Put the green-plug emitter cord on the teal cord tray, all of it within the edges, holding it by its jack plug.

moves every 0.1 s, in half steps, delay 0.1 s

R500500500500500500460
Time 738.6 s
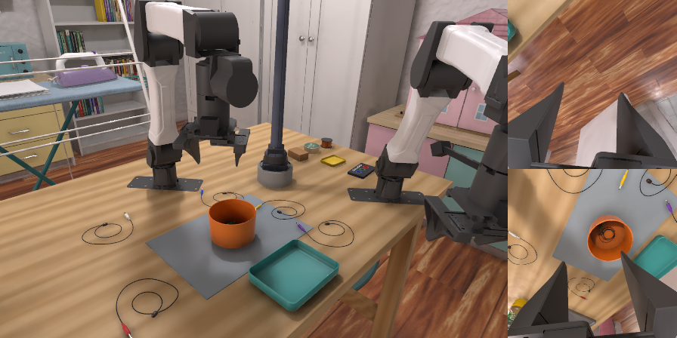C525 R485577406499600502600501492075 L583588360500600501600501491075

R501506497501504502460
R504518495501512506460
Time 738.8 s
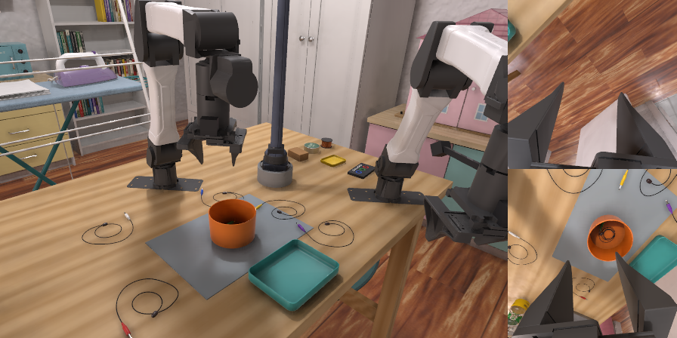C525 R484577406499600502600501491051 L583588360500600501600501491075

R506530491504520510478
R506538487504528514500
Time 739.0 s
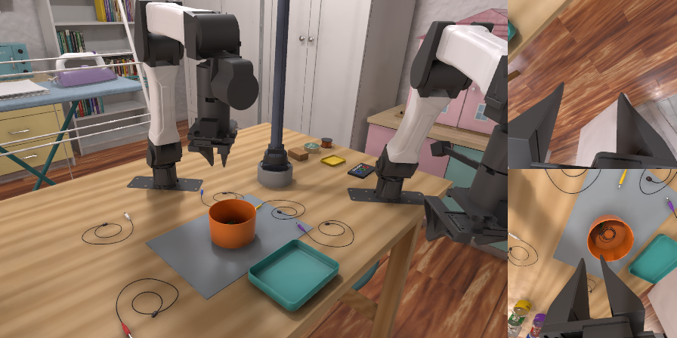C525 R485578405498600502599502488017 L583588360500600501600501491075

R512546485505532516500
R515550482504534518500
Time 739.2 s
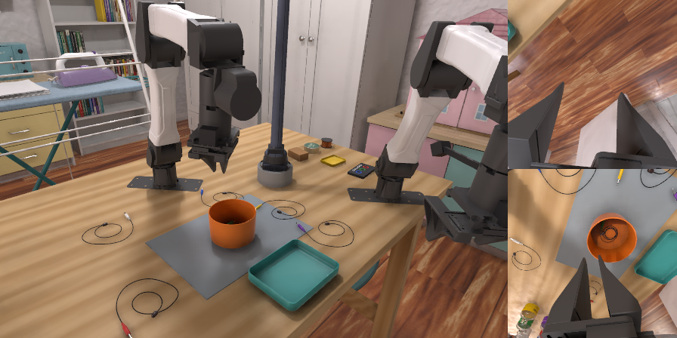C525 R486581404494600504598506479017 L583588360500600501600501491075

R516552481504536521500
R516552481502536522500
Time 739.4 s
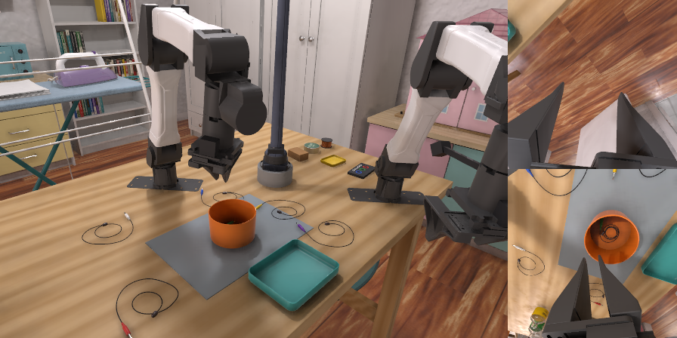C525 R487586403489599506594512469017 L583588360500600501600501491075

R518550480500534519500
R516546481499530517500
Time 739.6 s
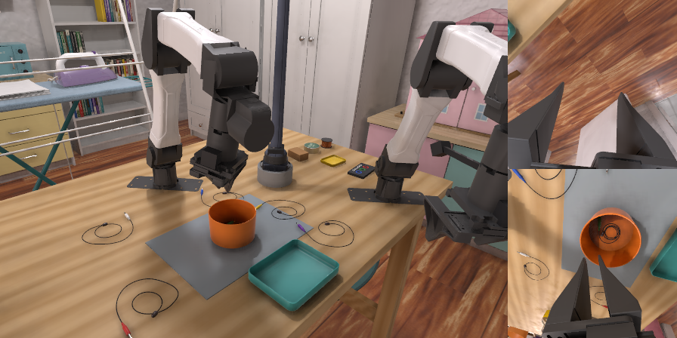C525 R488590401483598508589519459017 L583588360500600501600501491075

R513540483498526515500
R509532485498520513500
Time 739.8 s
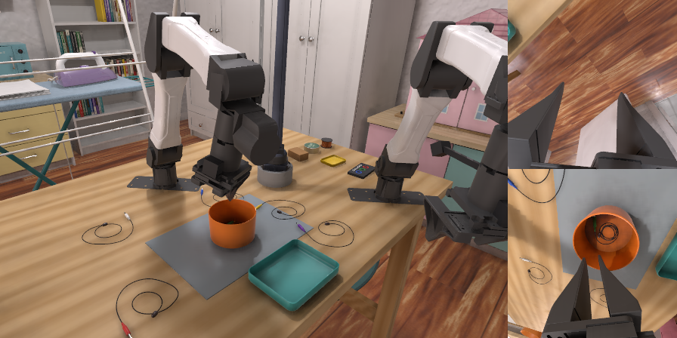C525 R489594400479597510585523452017 L583588360500600501600501491075

R507522489498514508500
hold
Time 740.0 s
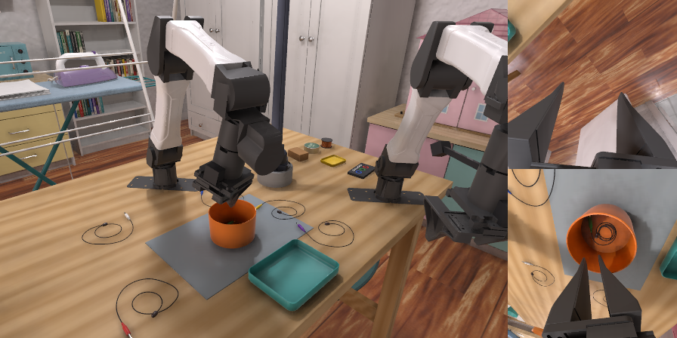C525 R490596399476597511581526447017 L583588360500600501600501491075

hold
hold
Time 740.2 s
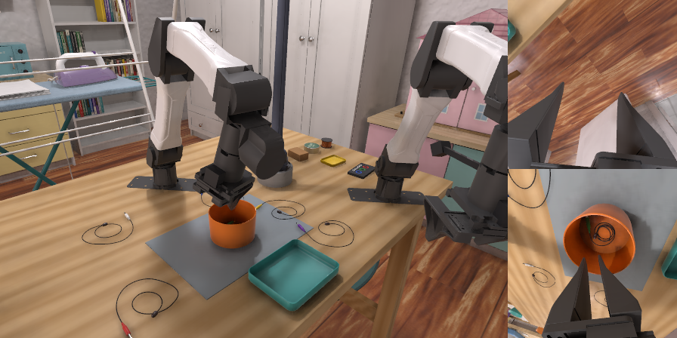C525 R490597399476596511579526445017 L583588360500600501600501491075

R502522508
R501542521
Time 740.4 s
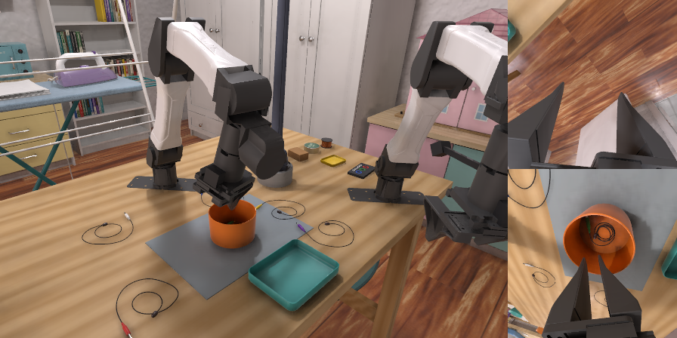C525 R490597399476596511579526445017 L583588360500600501600501491075

R499560533501500502500
R500560535
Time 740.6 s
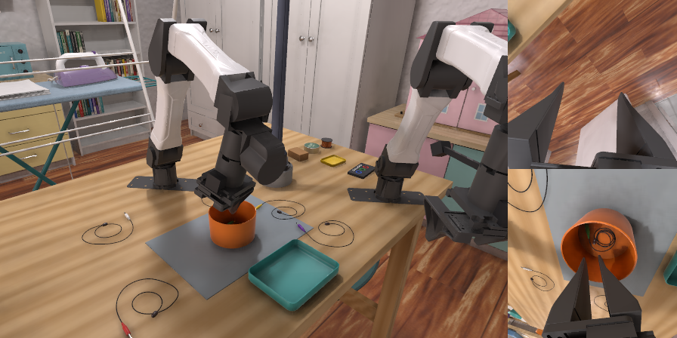C525 R490602401476596511579527445017 L583588360500600501600501491075

R503556531
R502550527
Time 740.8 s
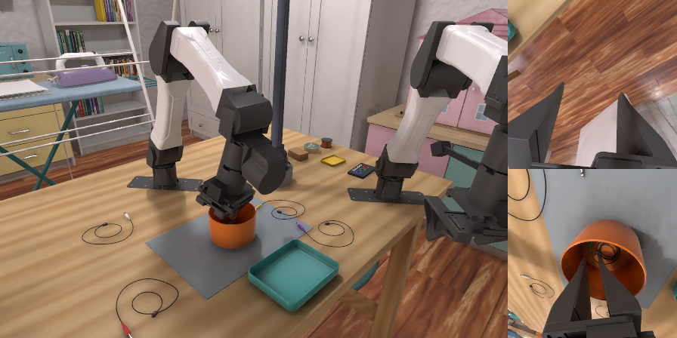C525 R490607404475596512579527445017 L583588360500600501600501491075

R499542522
R499534517
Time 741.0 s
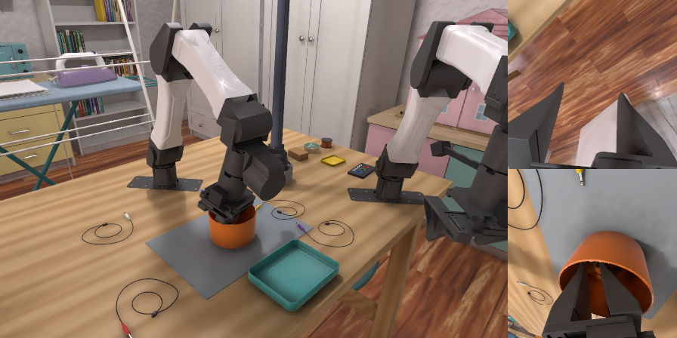C525 R491611406475596512579527445017 L583588360500600501600501491075

R500520512
hold
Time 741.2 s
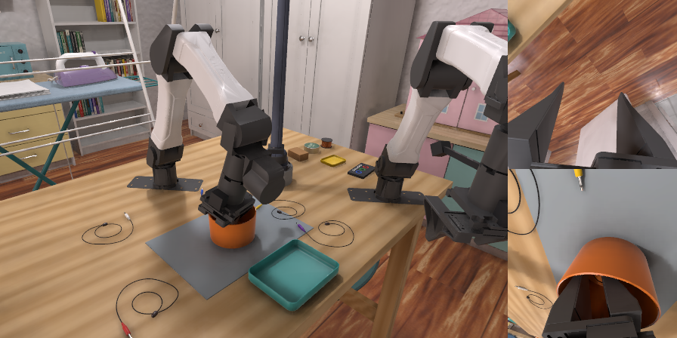C525 R491613406475596511579527445017 L583588360500600501600501491075

hold
hold
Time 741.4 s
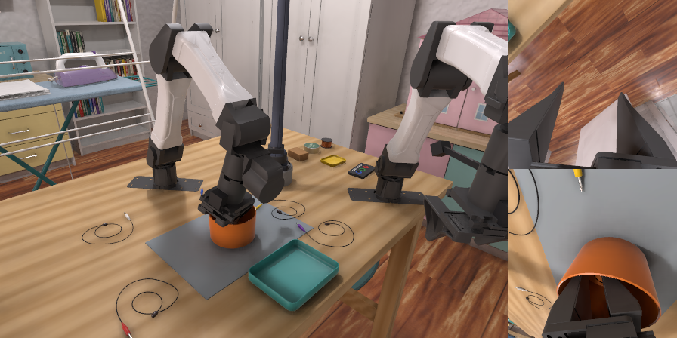C525 R490613406476596510579526445017 L583588360500600501600501491075

hold
hold
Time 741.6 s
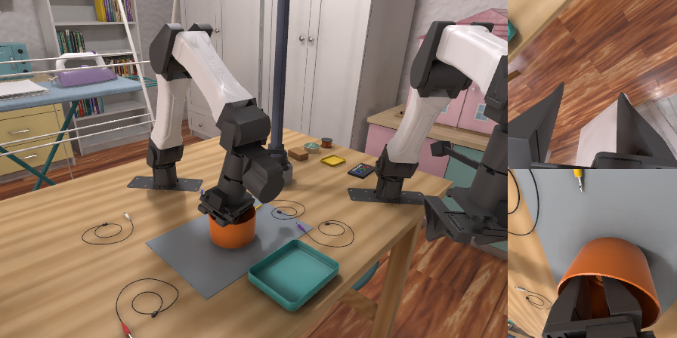C525 R490613406476596510579526445017 L583588360500600501600501491075

hold
hold
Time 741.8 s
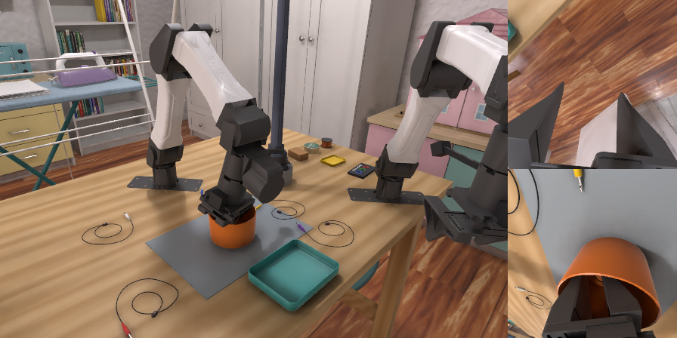C525 R490613406476596510579526445017 L583588360500600501600501491075

R501514509503500501496
R501516509
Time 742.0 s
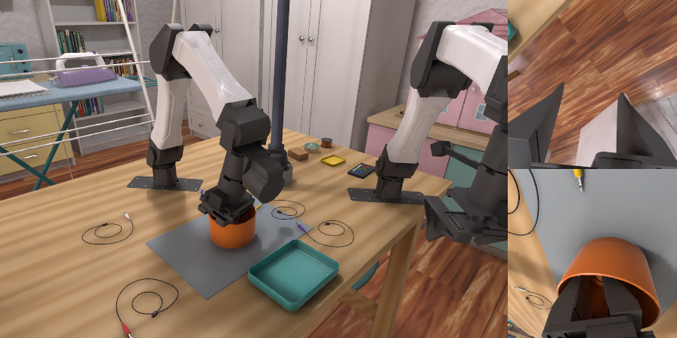C525 R490613406476596510579526445017 L583588360500600501600501491075

hold
R499516510503500501496
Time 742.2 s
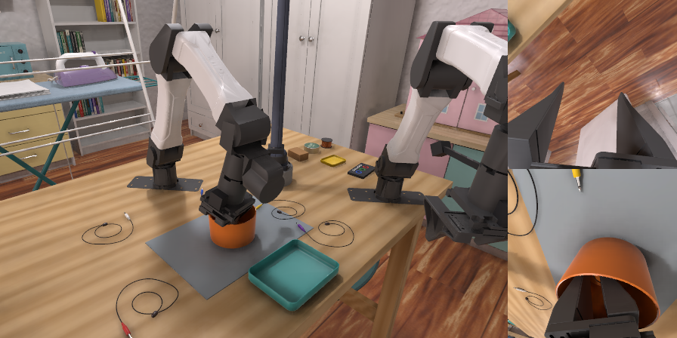C525 R491614406476597510579526444014 L583588360500600501600501491075

hold
R500514507503500501497
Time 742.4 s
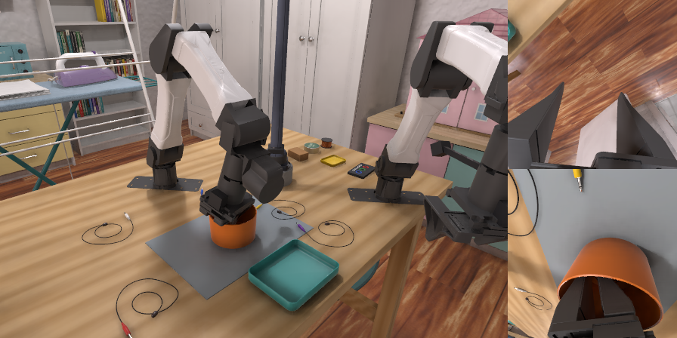C525 R491614406476597510579525444009 L583588360500600501600501491075

hold
hold
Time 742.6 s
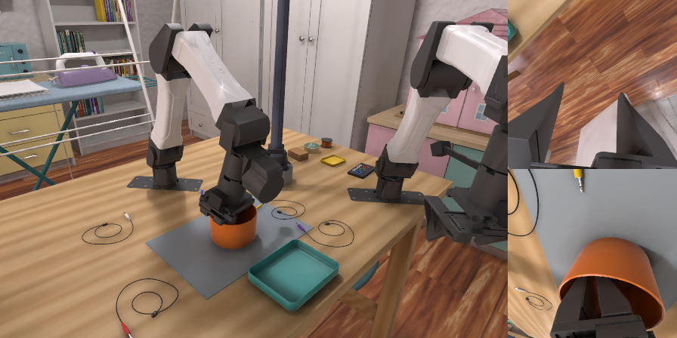C525 R490614406476597510579526444006 L583588360500600501600501491075

hold
R501514509503500501497
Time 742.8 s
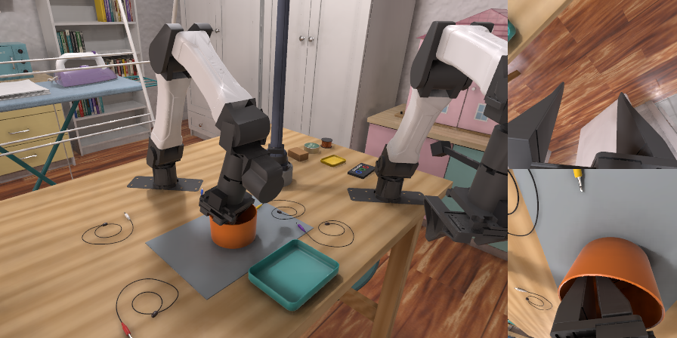C525 R490614406476597510579526444006 L583588360500600501600501491075

R500510504
R500494493
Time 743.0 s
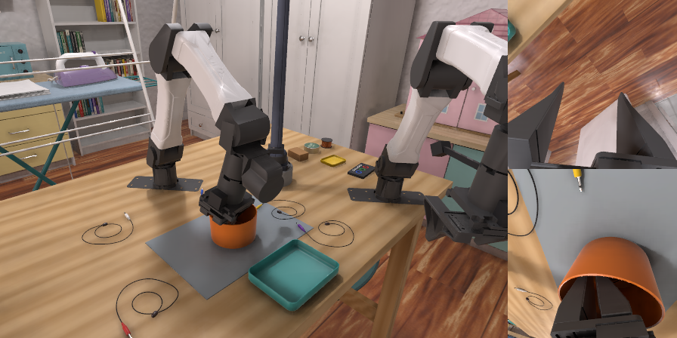C525 R490614406476597510579525444005 L583588360500600501600501491075

R500472481504500500505
R504446476
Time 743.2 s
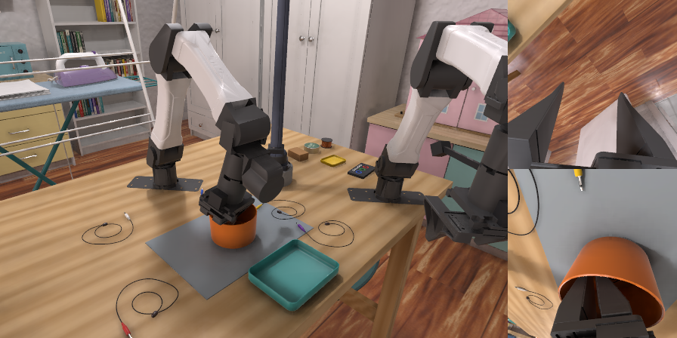C525 R490613406475596511579527445005 L583588360500600501600501491075

R507424477498500497500
R508406486494500490500
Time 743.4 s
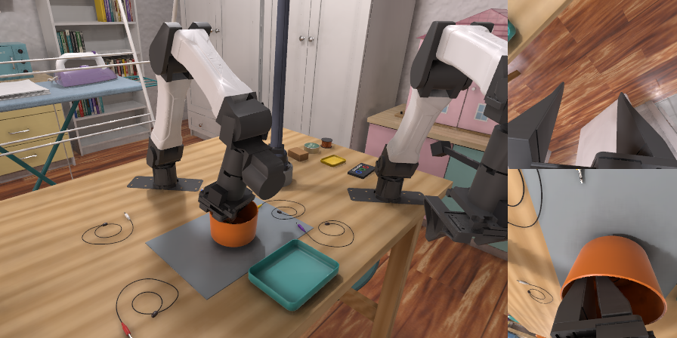C525 R490608404475596511579527445005 L583588360500600501600501491075

R507392496487502480500
R509378506478504469500
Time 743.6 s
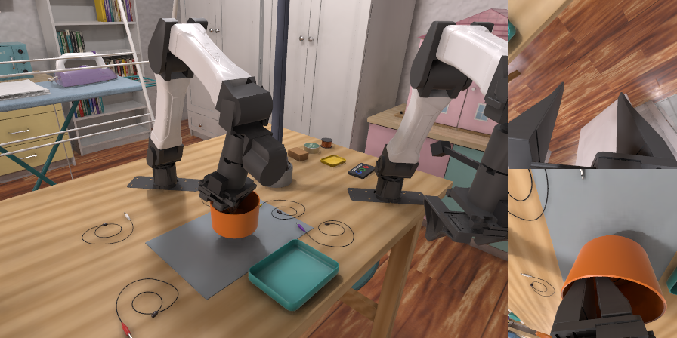C525 R491601402478597510580524444005 L583588360500600501600501491075

R512370512471504461500
R512366516469504458500
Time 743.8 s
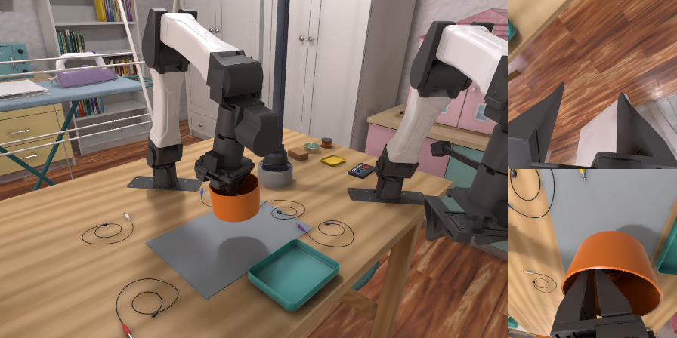C525 R492591403487599503580512442005 L583588360500600501600501491075

R512368516468504456500
R510368517470504455500
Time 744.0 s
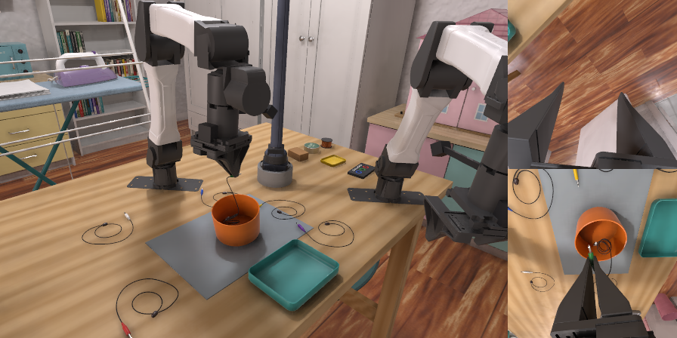C525 R493579404500600493580496441005 L583588360500600501600501491075

R510368517470504455500
R509364515469504453500
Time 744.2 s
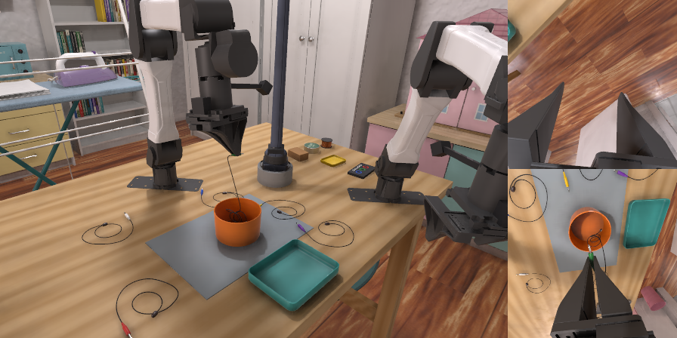C525 R494568405513598484578480441005 L583588360500600501600501491075

R511368507467506454500
R529384478471508457500
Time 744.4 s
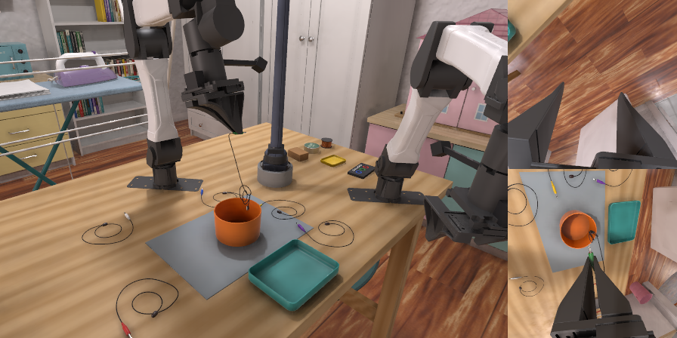C525 R495557406526593475574464443005 L583588360500600501600501491075

R551408445478510464500
R573436420486512473500
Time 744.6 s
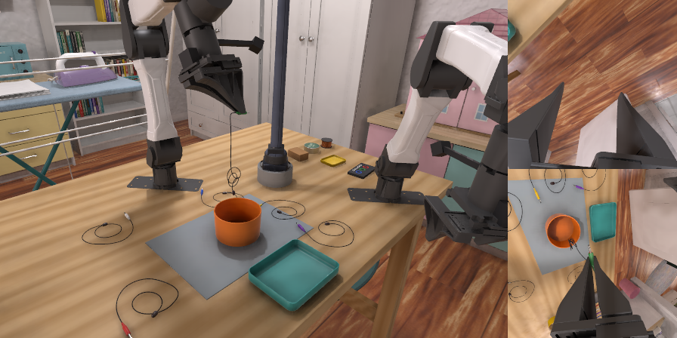C525 R498548404536587467567451445005 L583588360500600501600501491075

R585462405495514484500
R590486398501514490500
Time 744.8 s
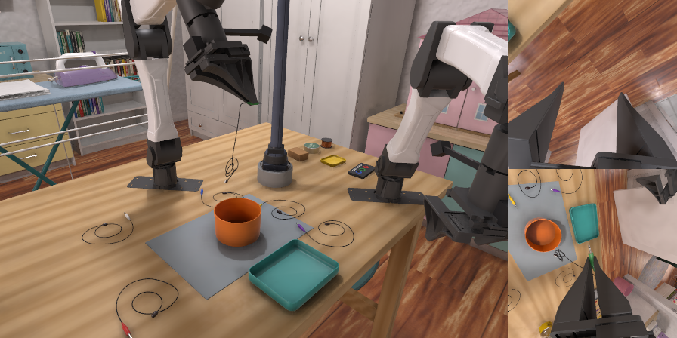C525 R504542397541583462561444444005 L583588360500600501600501491075

R592504401505512492500
R583524414504510495500
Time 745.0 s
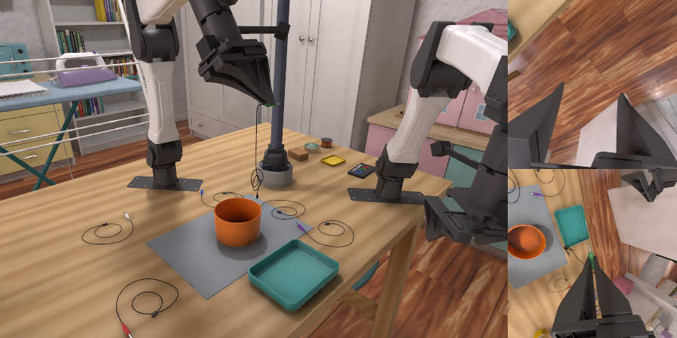C525 R512541388542582461557443442005 L583588360500600501600501491075

R568538432504508495500
R546550457
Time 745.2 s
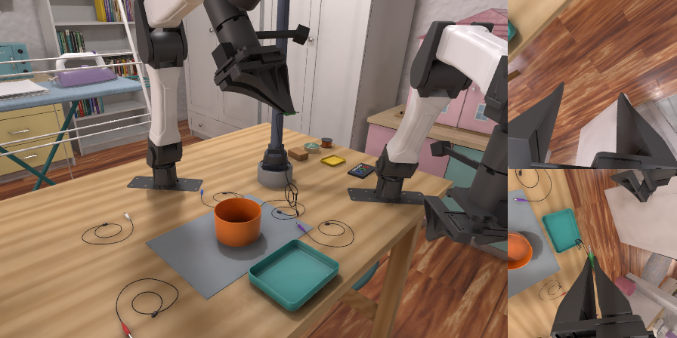C525 R519543381542582461555443439005 L583588360500600501600501491075

R526548477
R512538488
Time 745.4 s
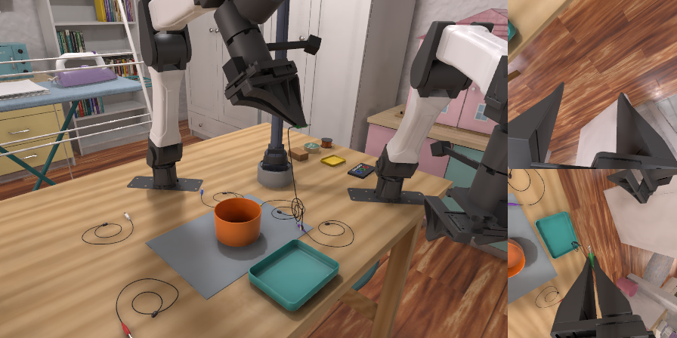C525 R522547378542581460553442438005 L583588360500600501600501491075

hold
hold
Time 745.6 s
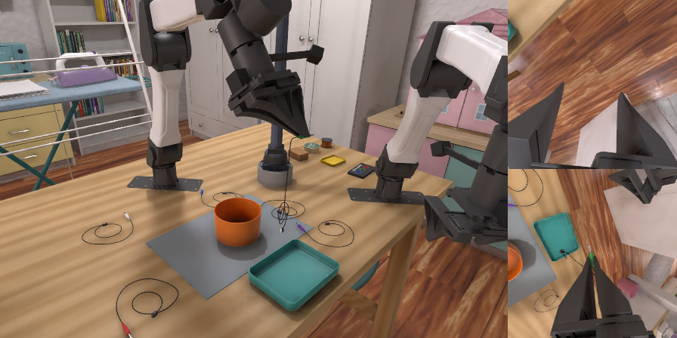C525 R523551377542582461553443438005 L583588360500600501600501491075

hold
hold
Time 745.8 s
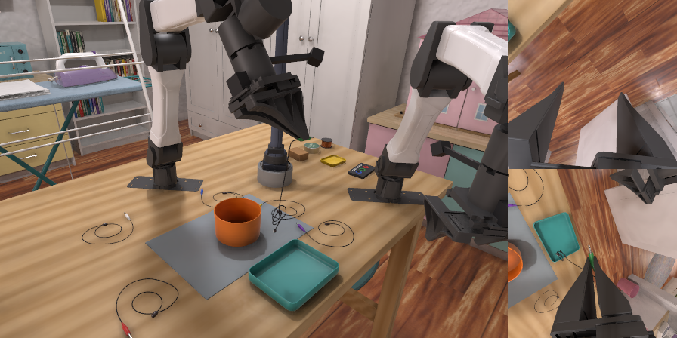C525 R523551377542582461553443438005 L583588360500600501600501491075

hold
hold
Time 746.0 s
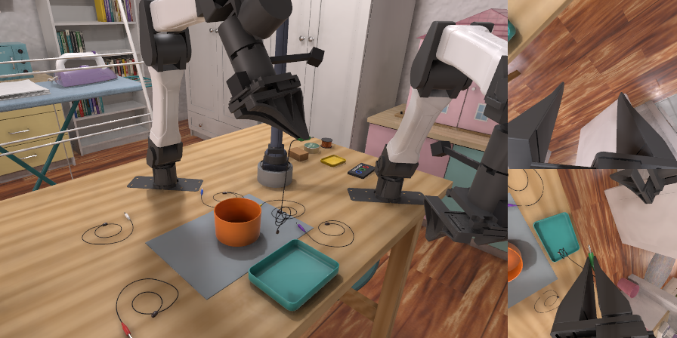C525 R523551377542582461553443438005 L583588360500600501600501491075

hold
hold
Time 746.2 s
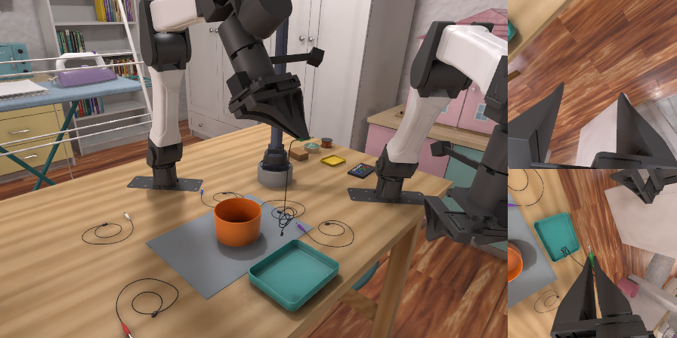C525 R523551377542582461553443438005 L583588360500600501600501491075

hold
hold
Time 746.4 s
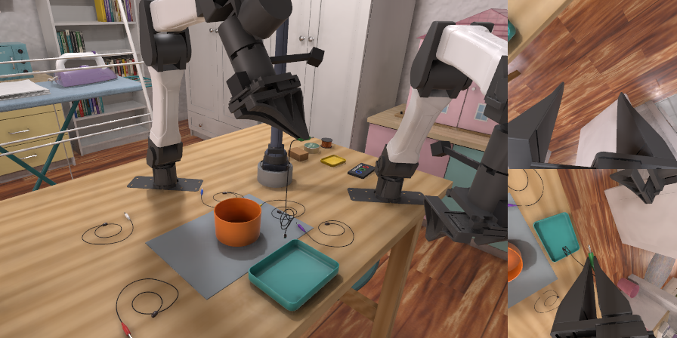C525 R523551377542582461553443438005 L583588360500600501600501491075

hold
hold
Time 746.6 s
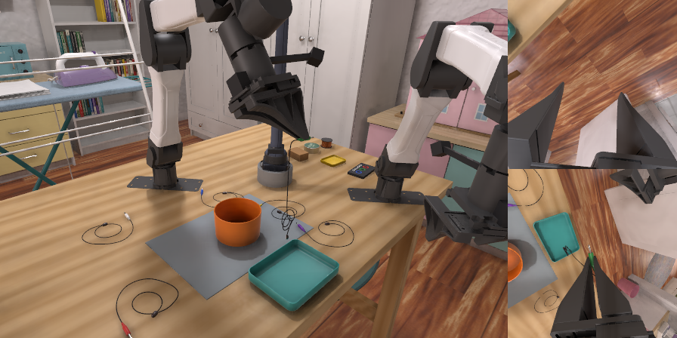C525 R523551377542582461553443438005 L583588360500600501600501491075

hold
hold
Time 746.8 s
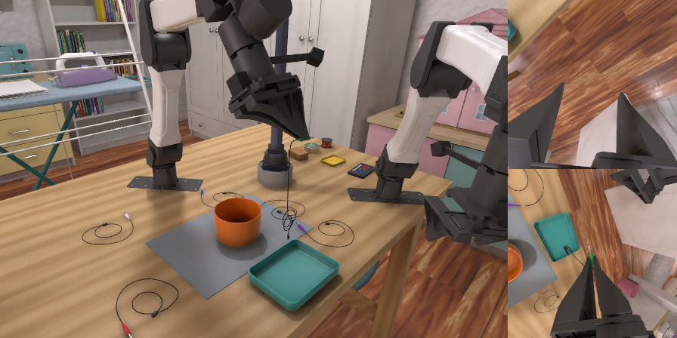C525 R523551377542582461553443438005 L583588360500600501600501491075

hold
hold
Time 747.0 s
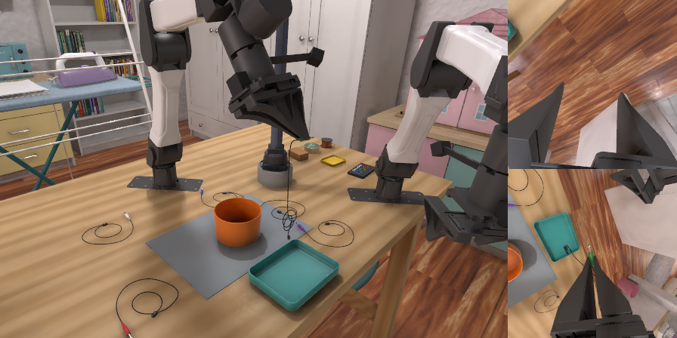C525 R523551377542582461553443438005 L583588360500600501600501491075

hold
hold
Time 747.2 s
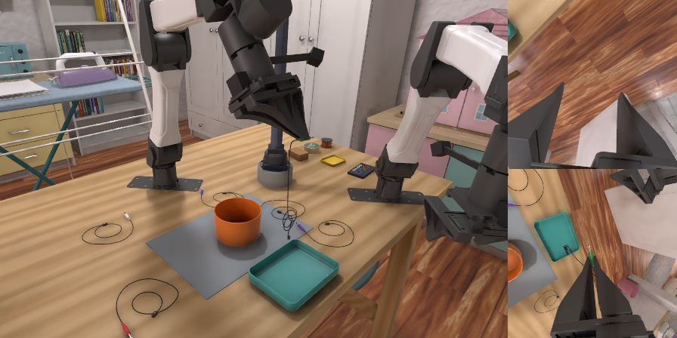C525 R523551377542582461553443438005 L583588360500600501600501491075

hold
hold
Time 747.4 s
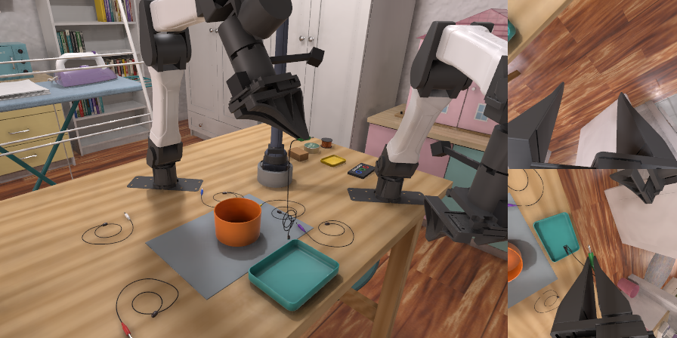C525 R523551377542582461553443438005 L583588360500600501600501491075

R500504500
R502526499505500504500
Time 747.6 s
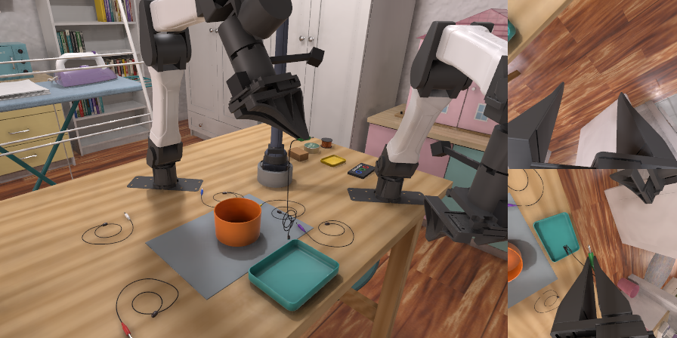C525 R523551377542582461553443438005 L583588360500600501600501491075

R502554499509500506500
R500582496514500510500
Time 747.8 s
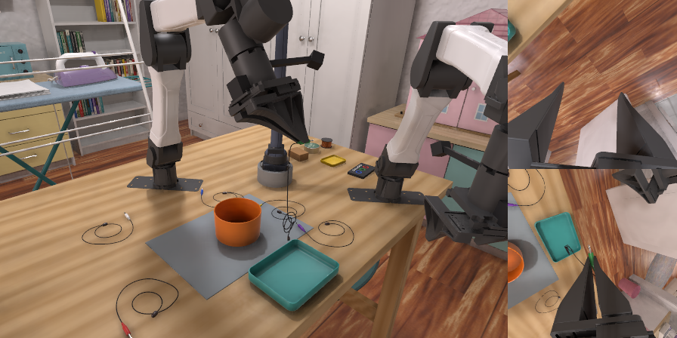C525 R523554377541583462554444437005 L583588360500600501600501491075

R499606498517498513500
R501618502521498515500
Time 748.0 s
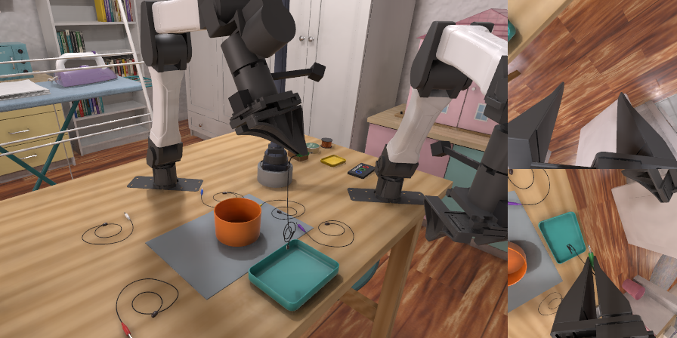C525 R523560376539585465556448435005 L583588360500600501600501491075

R502620503523498514500
R501618502523498514500
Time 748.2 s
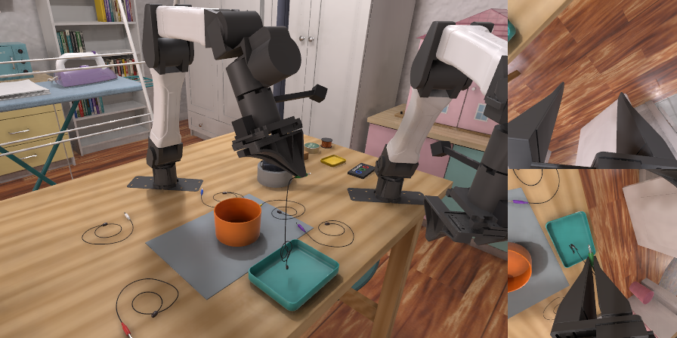C525 R523571377535589471558455432005 L583588360500600501600501491075

R501616502521498515500
R501614502520498513500
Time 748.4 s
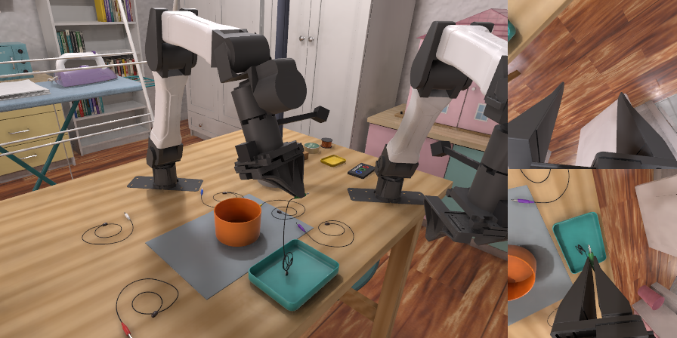C525 R523580377531592477560462430005 L583588360500600501600501491075

R499610503520498513500
R499608506520498513500
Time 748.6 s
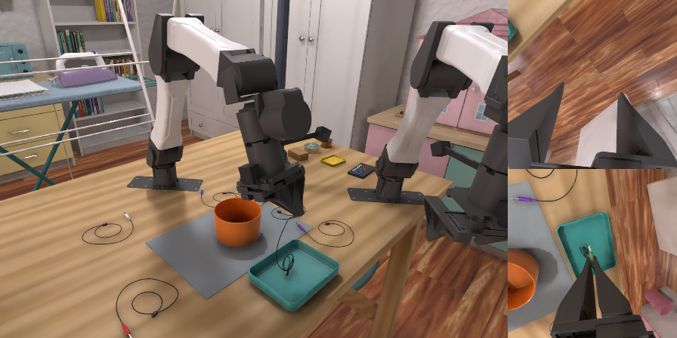C525 R524590377528594483562469428005 L583588360500600501600501491075

R495602503519498512500
R497594502515498509500
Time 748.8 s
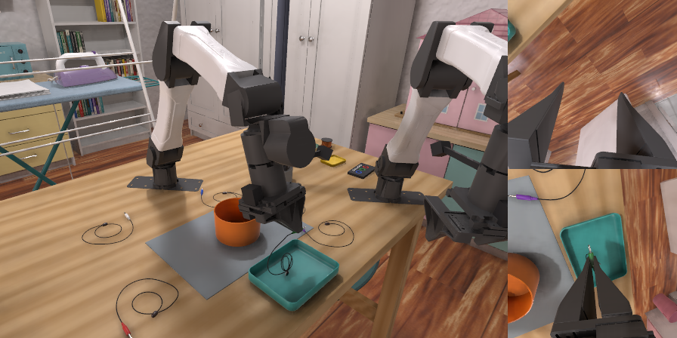C525 R523599377524596488564475427005 L583588360500600501600501491075

R497586502512498509500
R498572501510500505500
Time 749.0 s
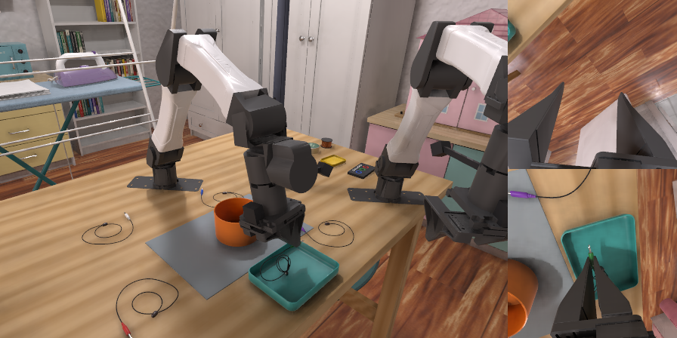C525 R523606377521597492565480426005 L583588360500600501600501491075

R497560499508500505500
R498540501
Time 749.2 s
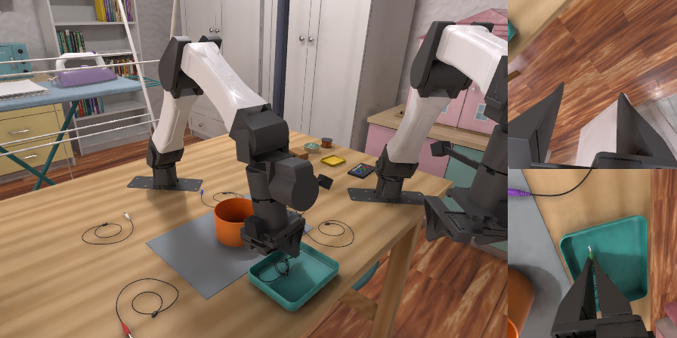C525 R523612377520598495565483426005 L583588360500600501600501491075

hold
hold
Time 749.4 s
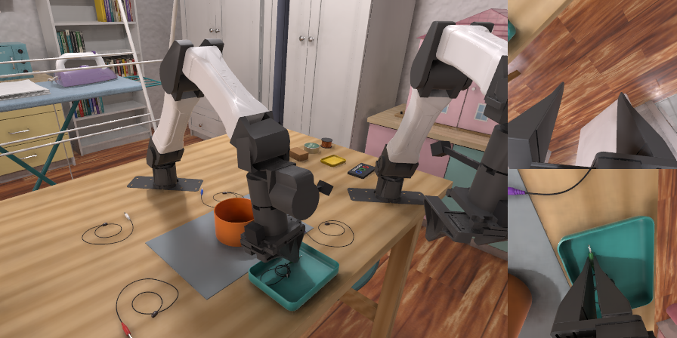C525 R523614377519598495565484426005 L583588360500600501600501491075

hold
hold
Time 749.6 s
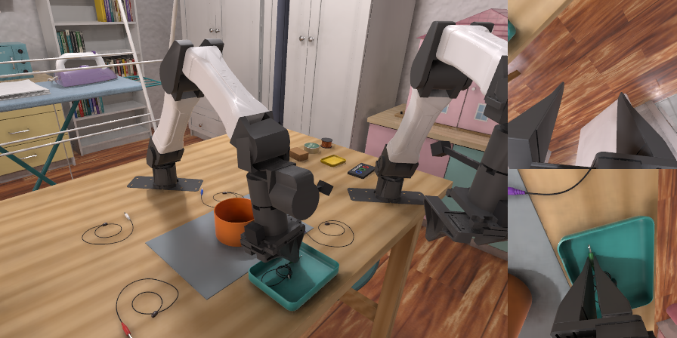C525 R523614377519598495565484426005 L583588360500600501600501491075

hold
hold
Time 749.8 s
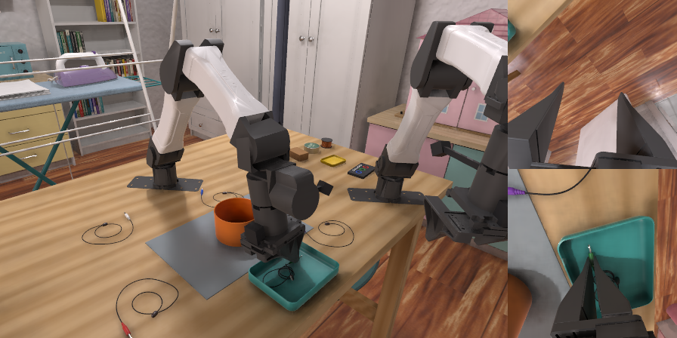C525 R523614377519598495565484426005 L583588360500600501600501491075

hold
hold
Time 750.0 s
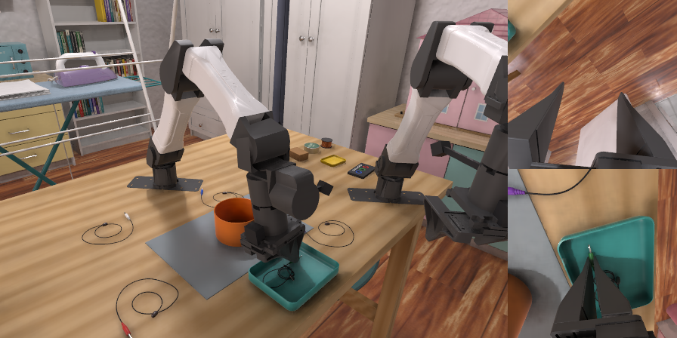C525 R523614377519598495565484426005 L583588360500600501600501491075

hold
hold
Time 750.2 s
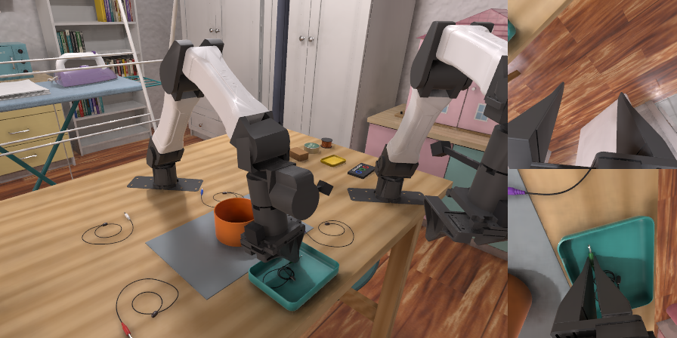C525 R523614377519598495565484426005 L583588360500600501600501491075

hold
hold
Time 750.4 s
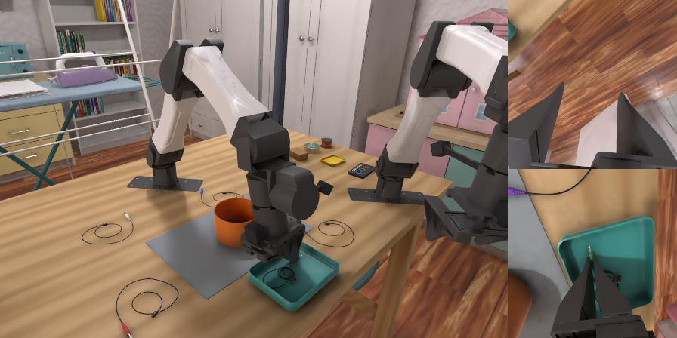C525 R523614377519598495565484426005 L583588360500600501600501491075

hold
hold
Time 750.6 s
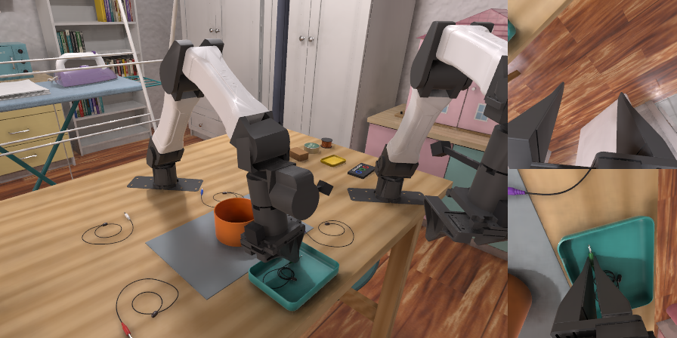C525 R523614377519598495565484426005 L583588360500600501600501491075

hold
hold
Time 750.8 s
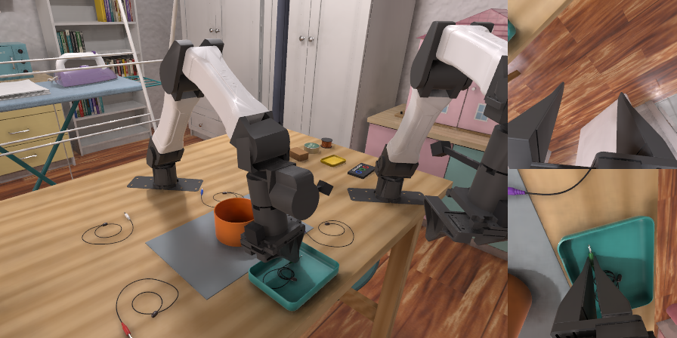C525 R523614377519598495565484426005 L583588360500600501600501491075

hold
hold
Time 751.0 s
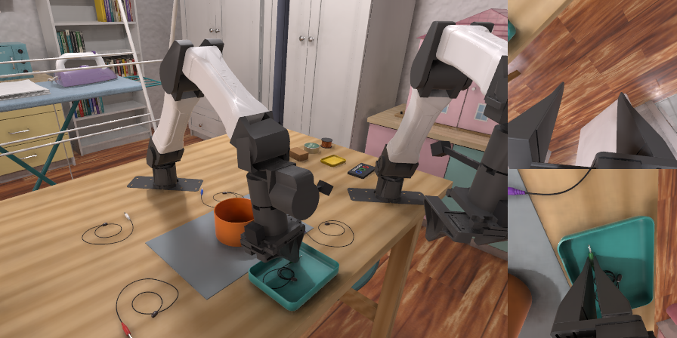C525 R523614377519598495565484426005 L583588360500600501600501491075

hold
hold
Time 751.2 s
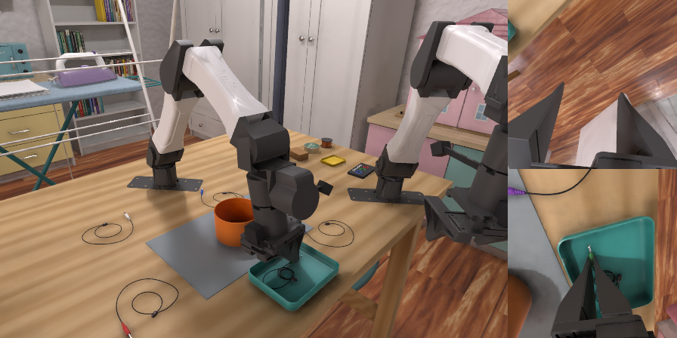C525 R523614377519598495565484426005 L583588360500600501600501491075

hold
R497514499503500501517
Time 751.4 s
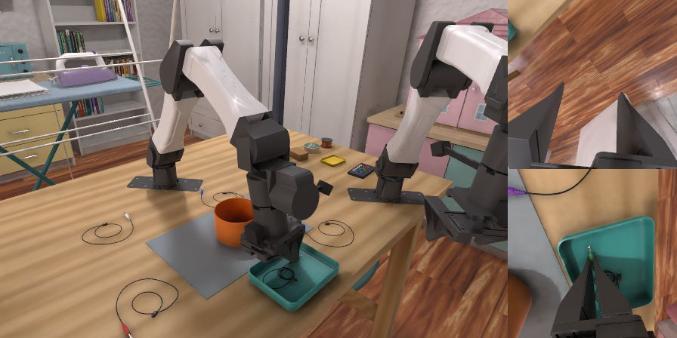C525 R523614377519598495565484426005 L583588360500600501600501491075

R497510499
R495508503
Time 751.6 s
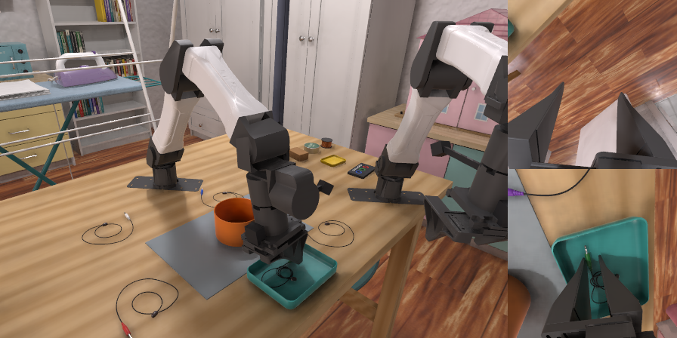C525 R524613377520598495565483426022 L583588360500600501600501491075

hold
R493506504
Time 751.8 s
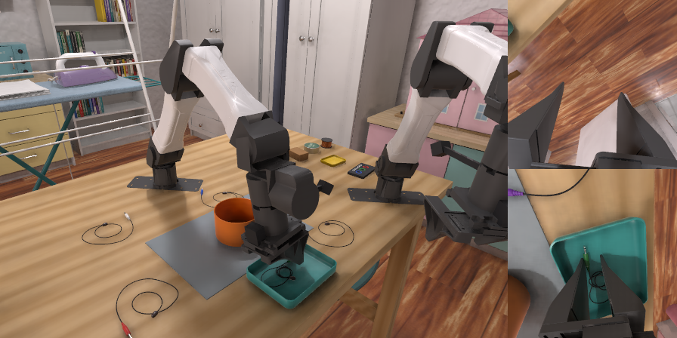C525 R524613377520598495565483426022 L583588360500600501600501491075

R492492502
R491472501
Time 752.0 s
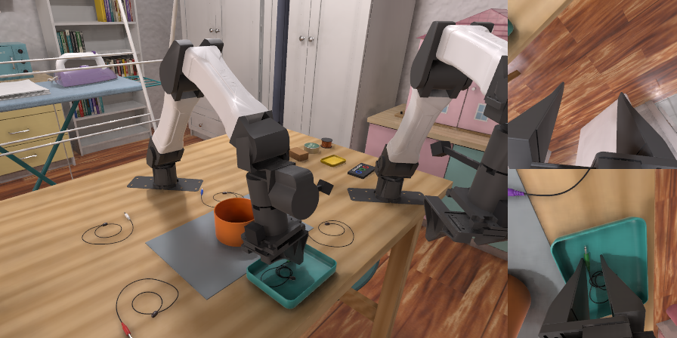C525 R524613377520598496565483426022 L583588360500600501600501491075

R494446501
R491422505
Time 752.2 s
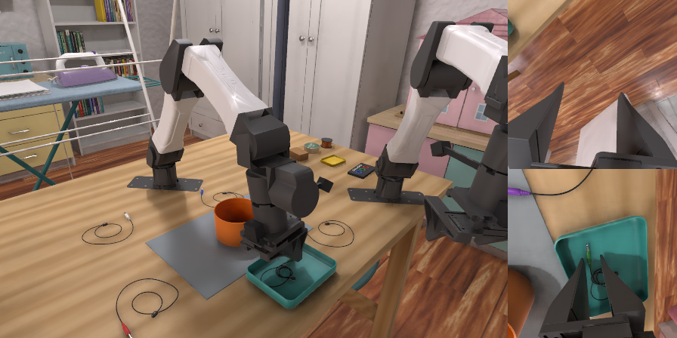C525 R523611377519598497565485426022 L583588360500600501600501491075

R483402515
R473394524
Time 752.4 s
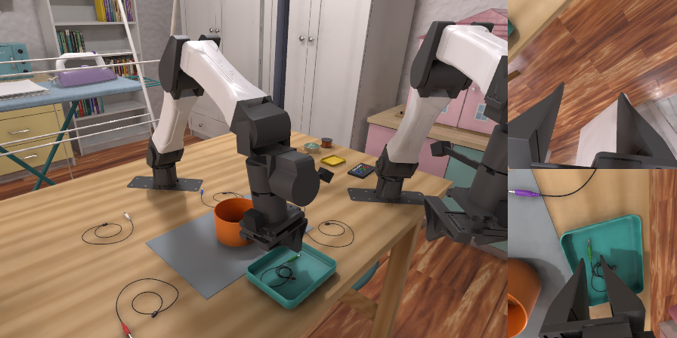C525 R522605378519598498565486425022 L583588360500600501600501491075

R469402526
R473420524
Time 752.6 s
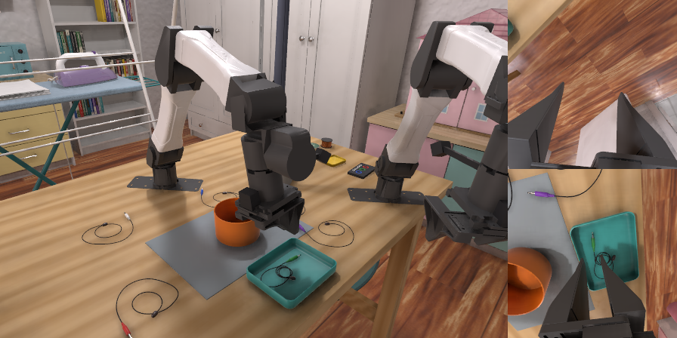C525 R520596380519598497565485426022 L583588360500600501600501491075

R482450516
hold
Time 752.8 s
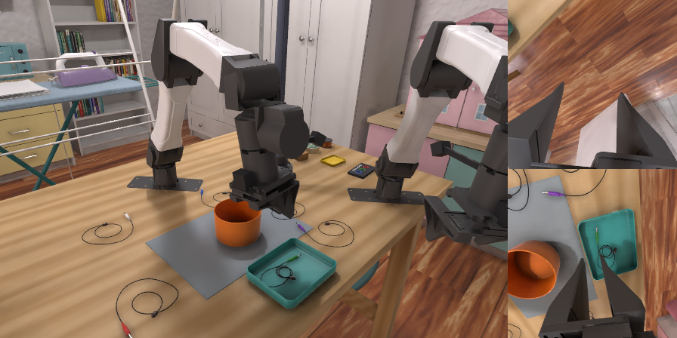C525 R518590382519598497565485426022 L583588360500600501600501491075

R497488502
hold
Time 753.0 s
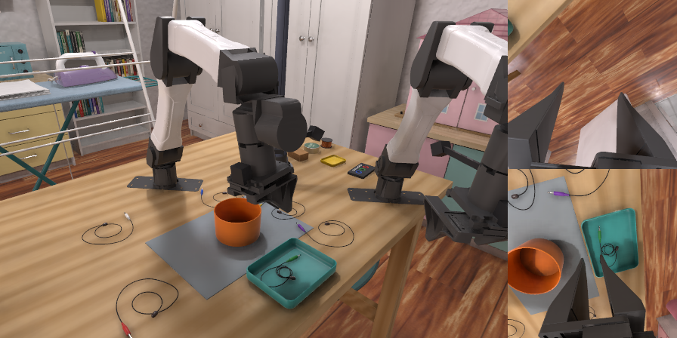C525 R517589383519598497565486426022 L583588360500600501600501491075

R498490497
hold
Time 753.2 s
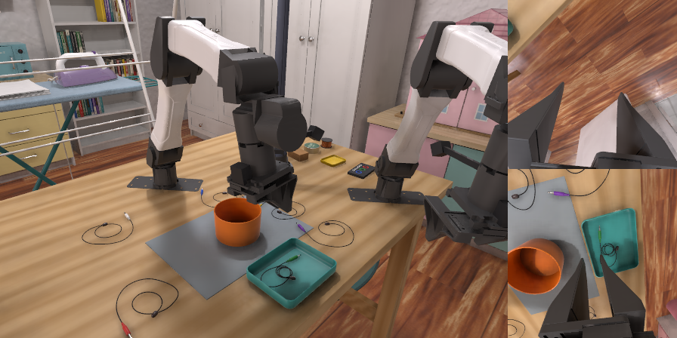C525 R517589383519598497565486426022 L583588360500600501600501491075

hold
hold
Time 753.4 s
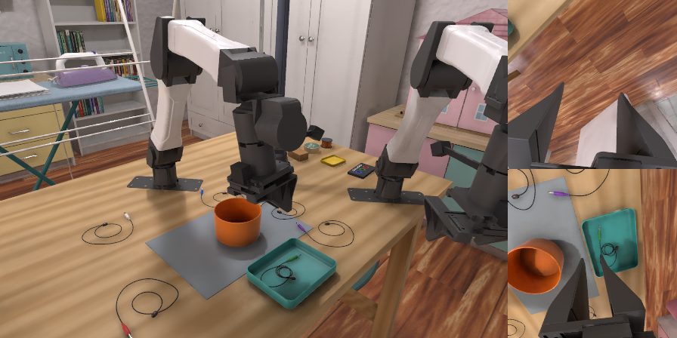C525 R517588383519598497565486426022 L583588360500600501600501491075

hold
hold
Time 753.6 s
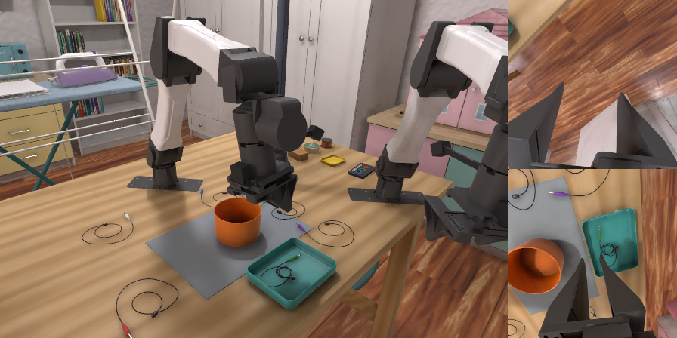C525 R517588383519598497565486426022 L583588360500600501600501491075

hold
hold
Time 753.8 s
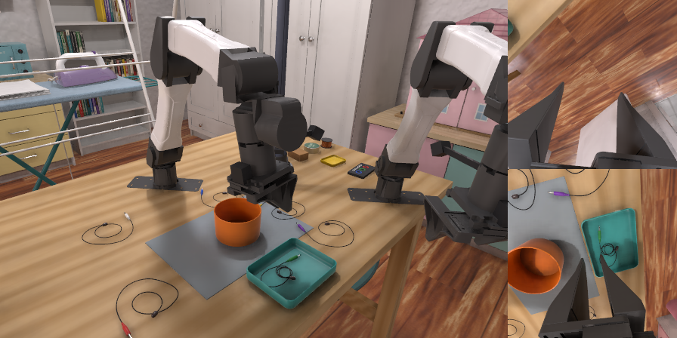C525 R517588383519598497565486426022 L583588360500600501600501491075

hold
hold
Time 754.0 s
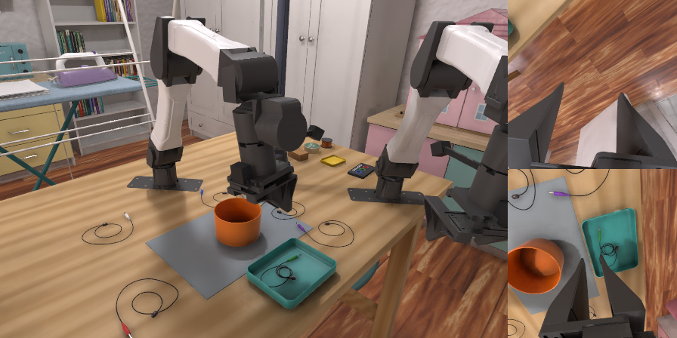C525 R517588383519598497565486426022 L583588360500600501600501491075

hold
hold
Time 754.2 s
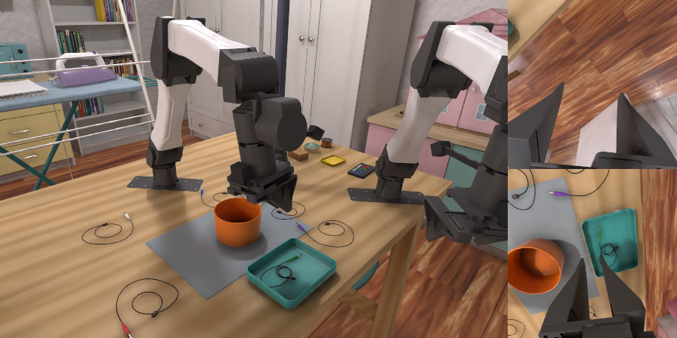C525 R517588383519598497565486426022 L583588360500600501600501491075

hold
hold
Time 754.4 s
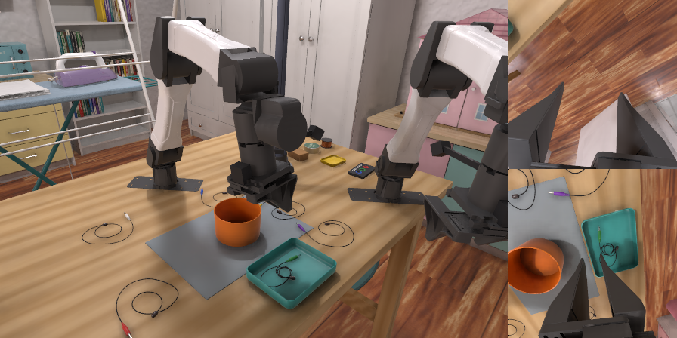C525 R517588383519598497565486426022 L583588360500600501600501491075

hold
hold
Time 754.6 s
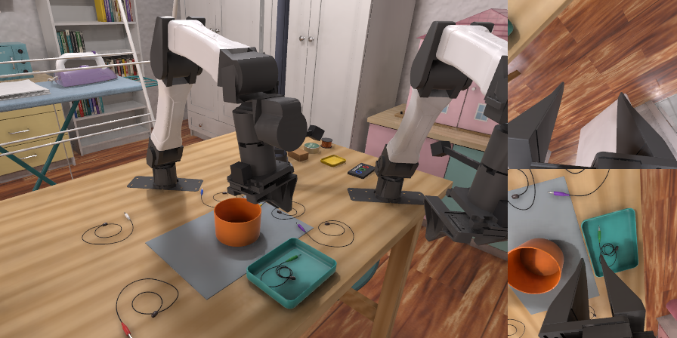C525 R517588383519598497565486426022 L583588360500600501600501491075

hold
hold
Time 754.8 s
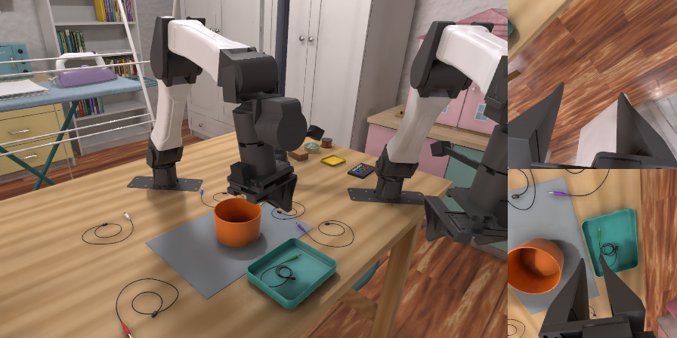C525 R517588383519598497565486426022 L583588360500600501600501491075

hold
hold
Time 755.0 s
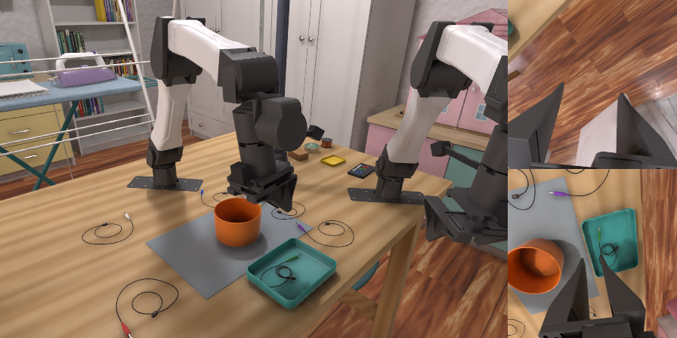C525 R517588383519598497565486426022 L583588360500600501600501491075

hold
hold
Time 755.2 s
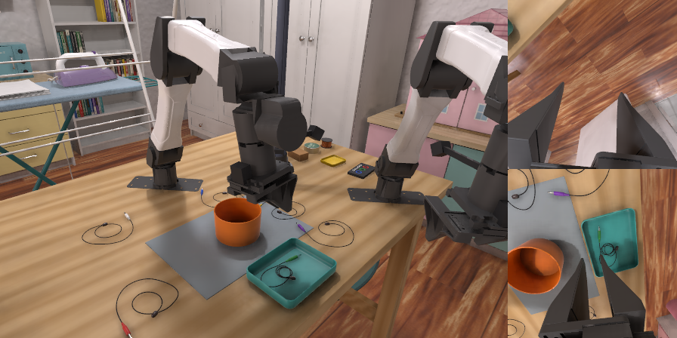C525 R517588383519598497565486426022 L583588360500600501600501491075

hold
hold
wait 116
done
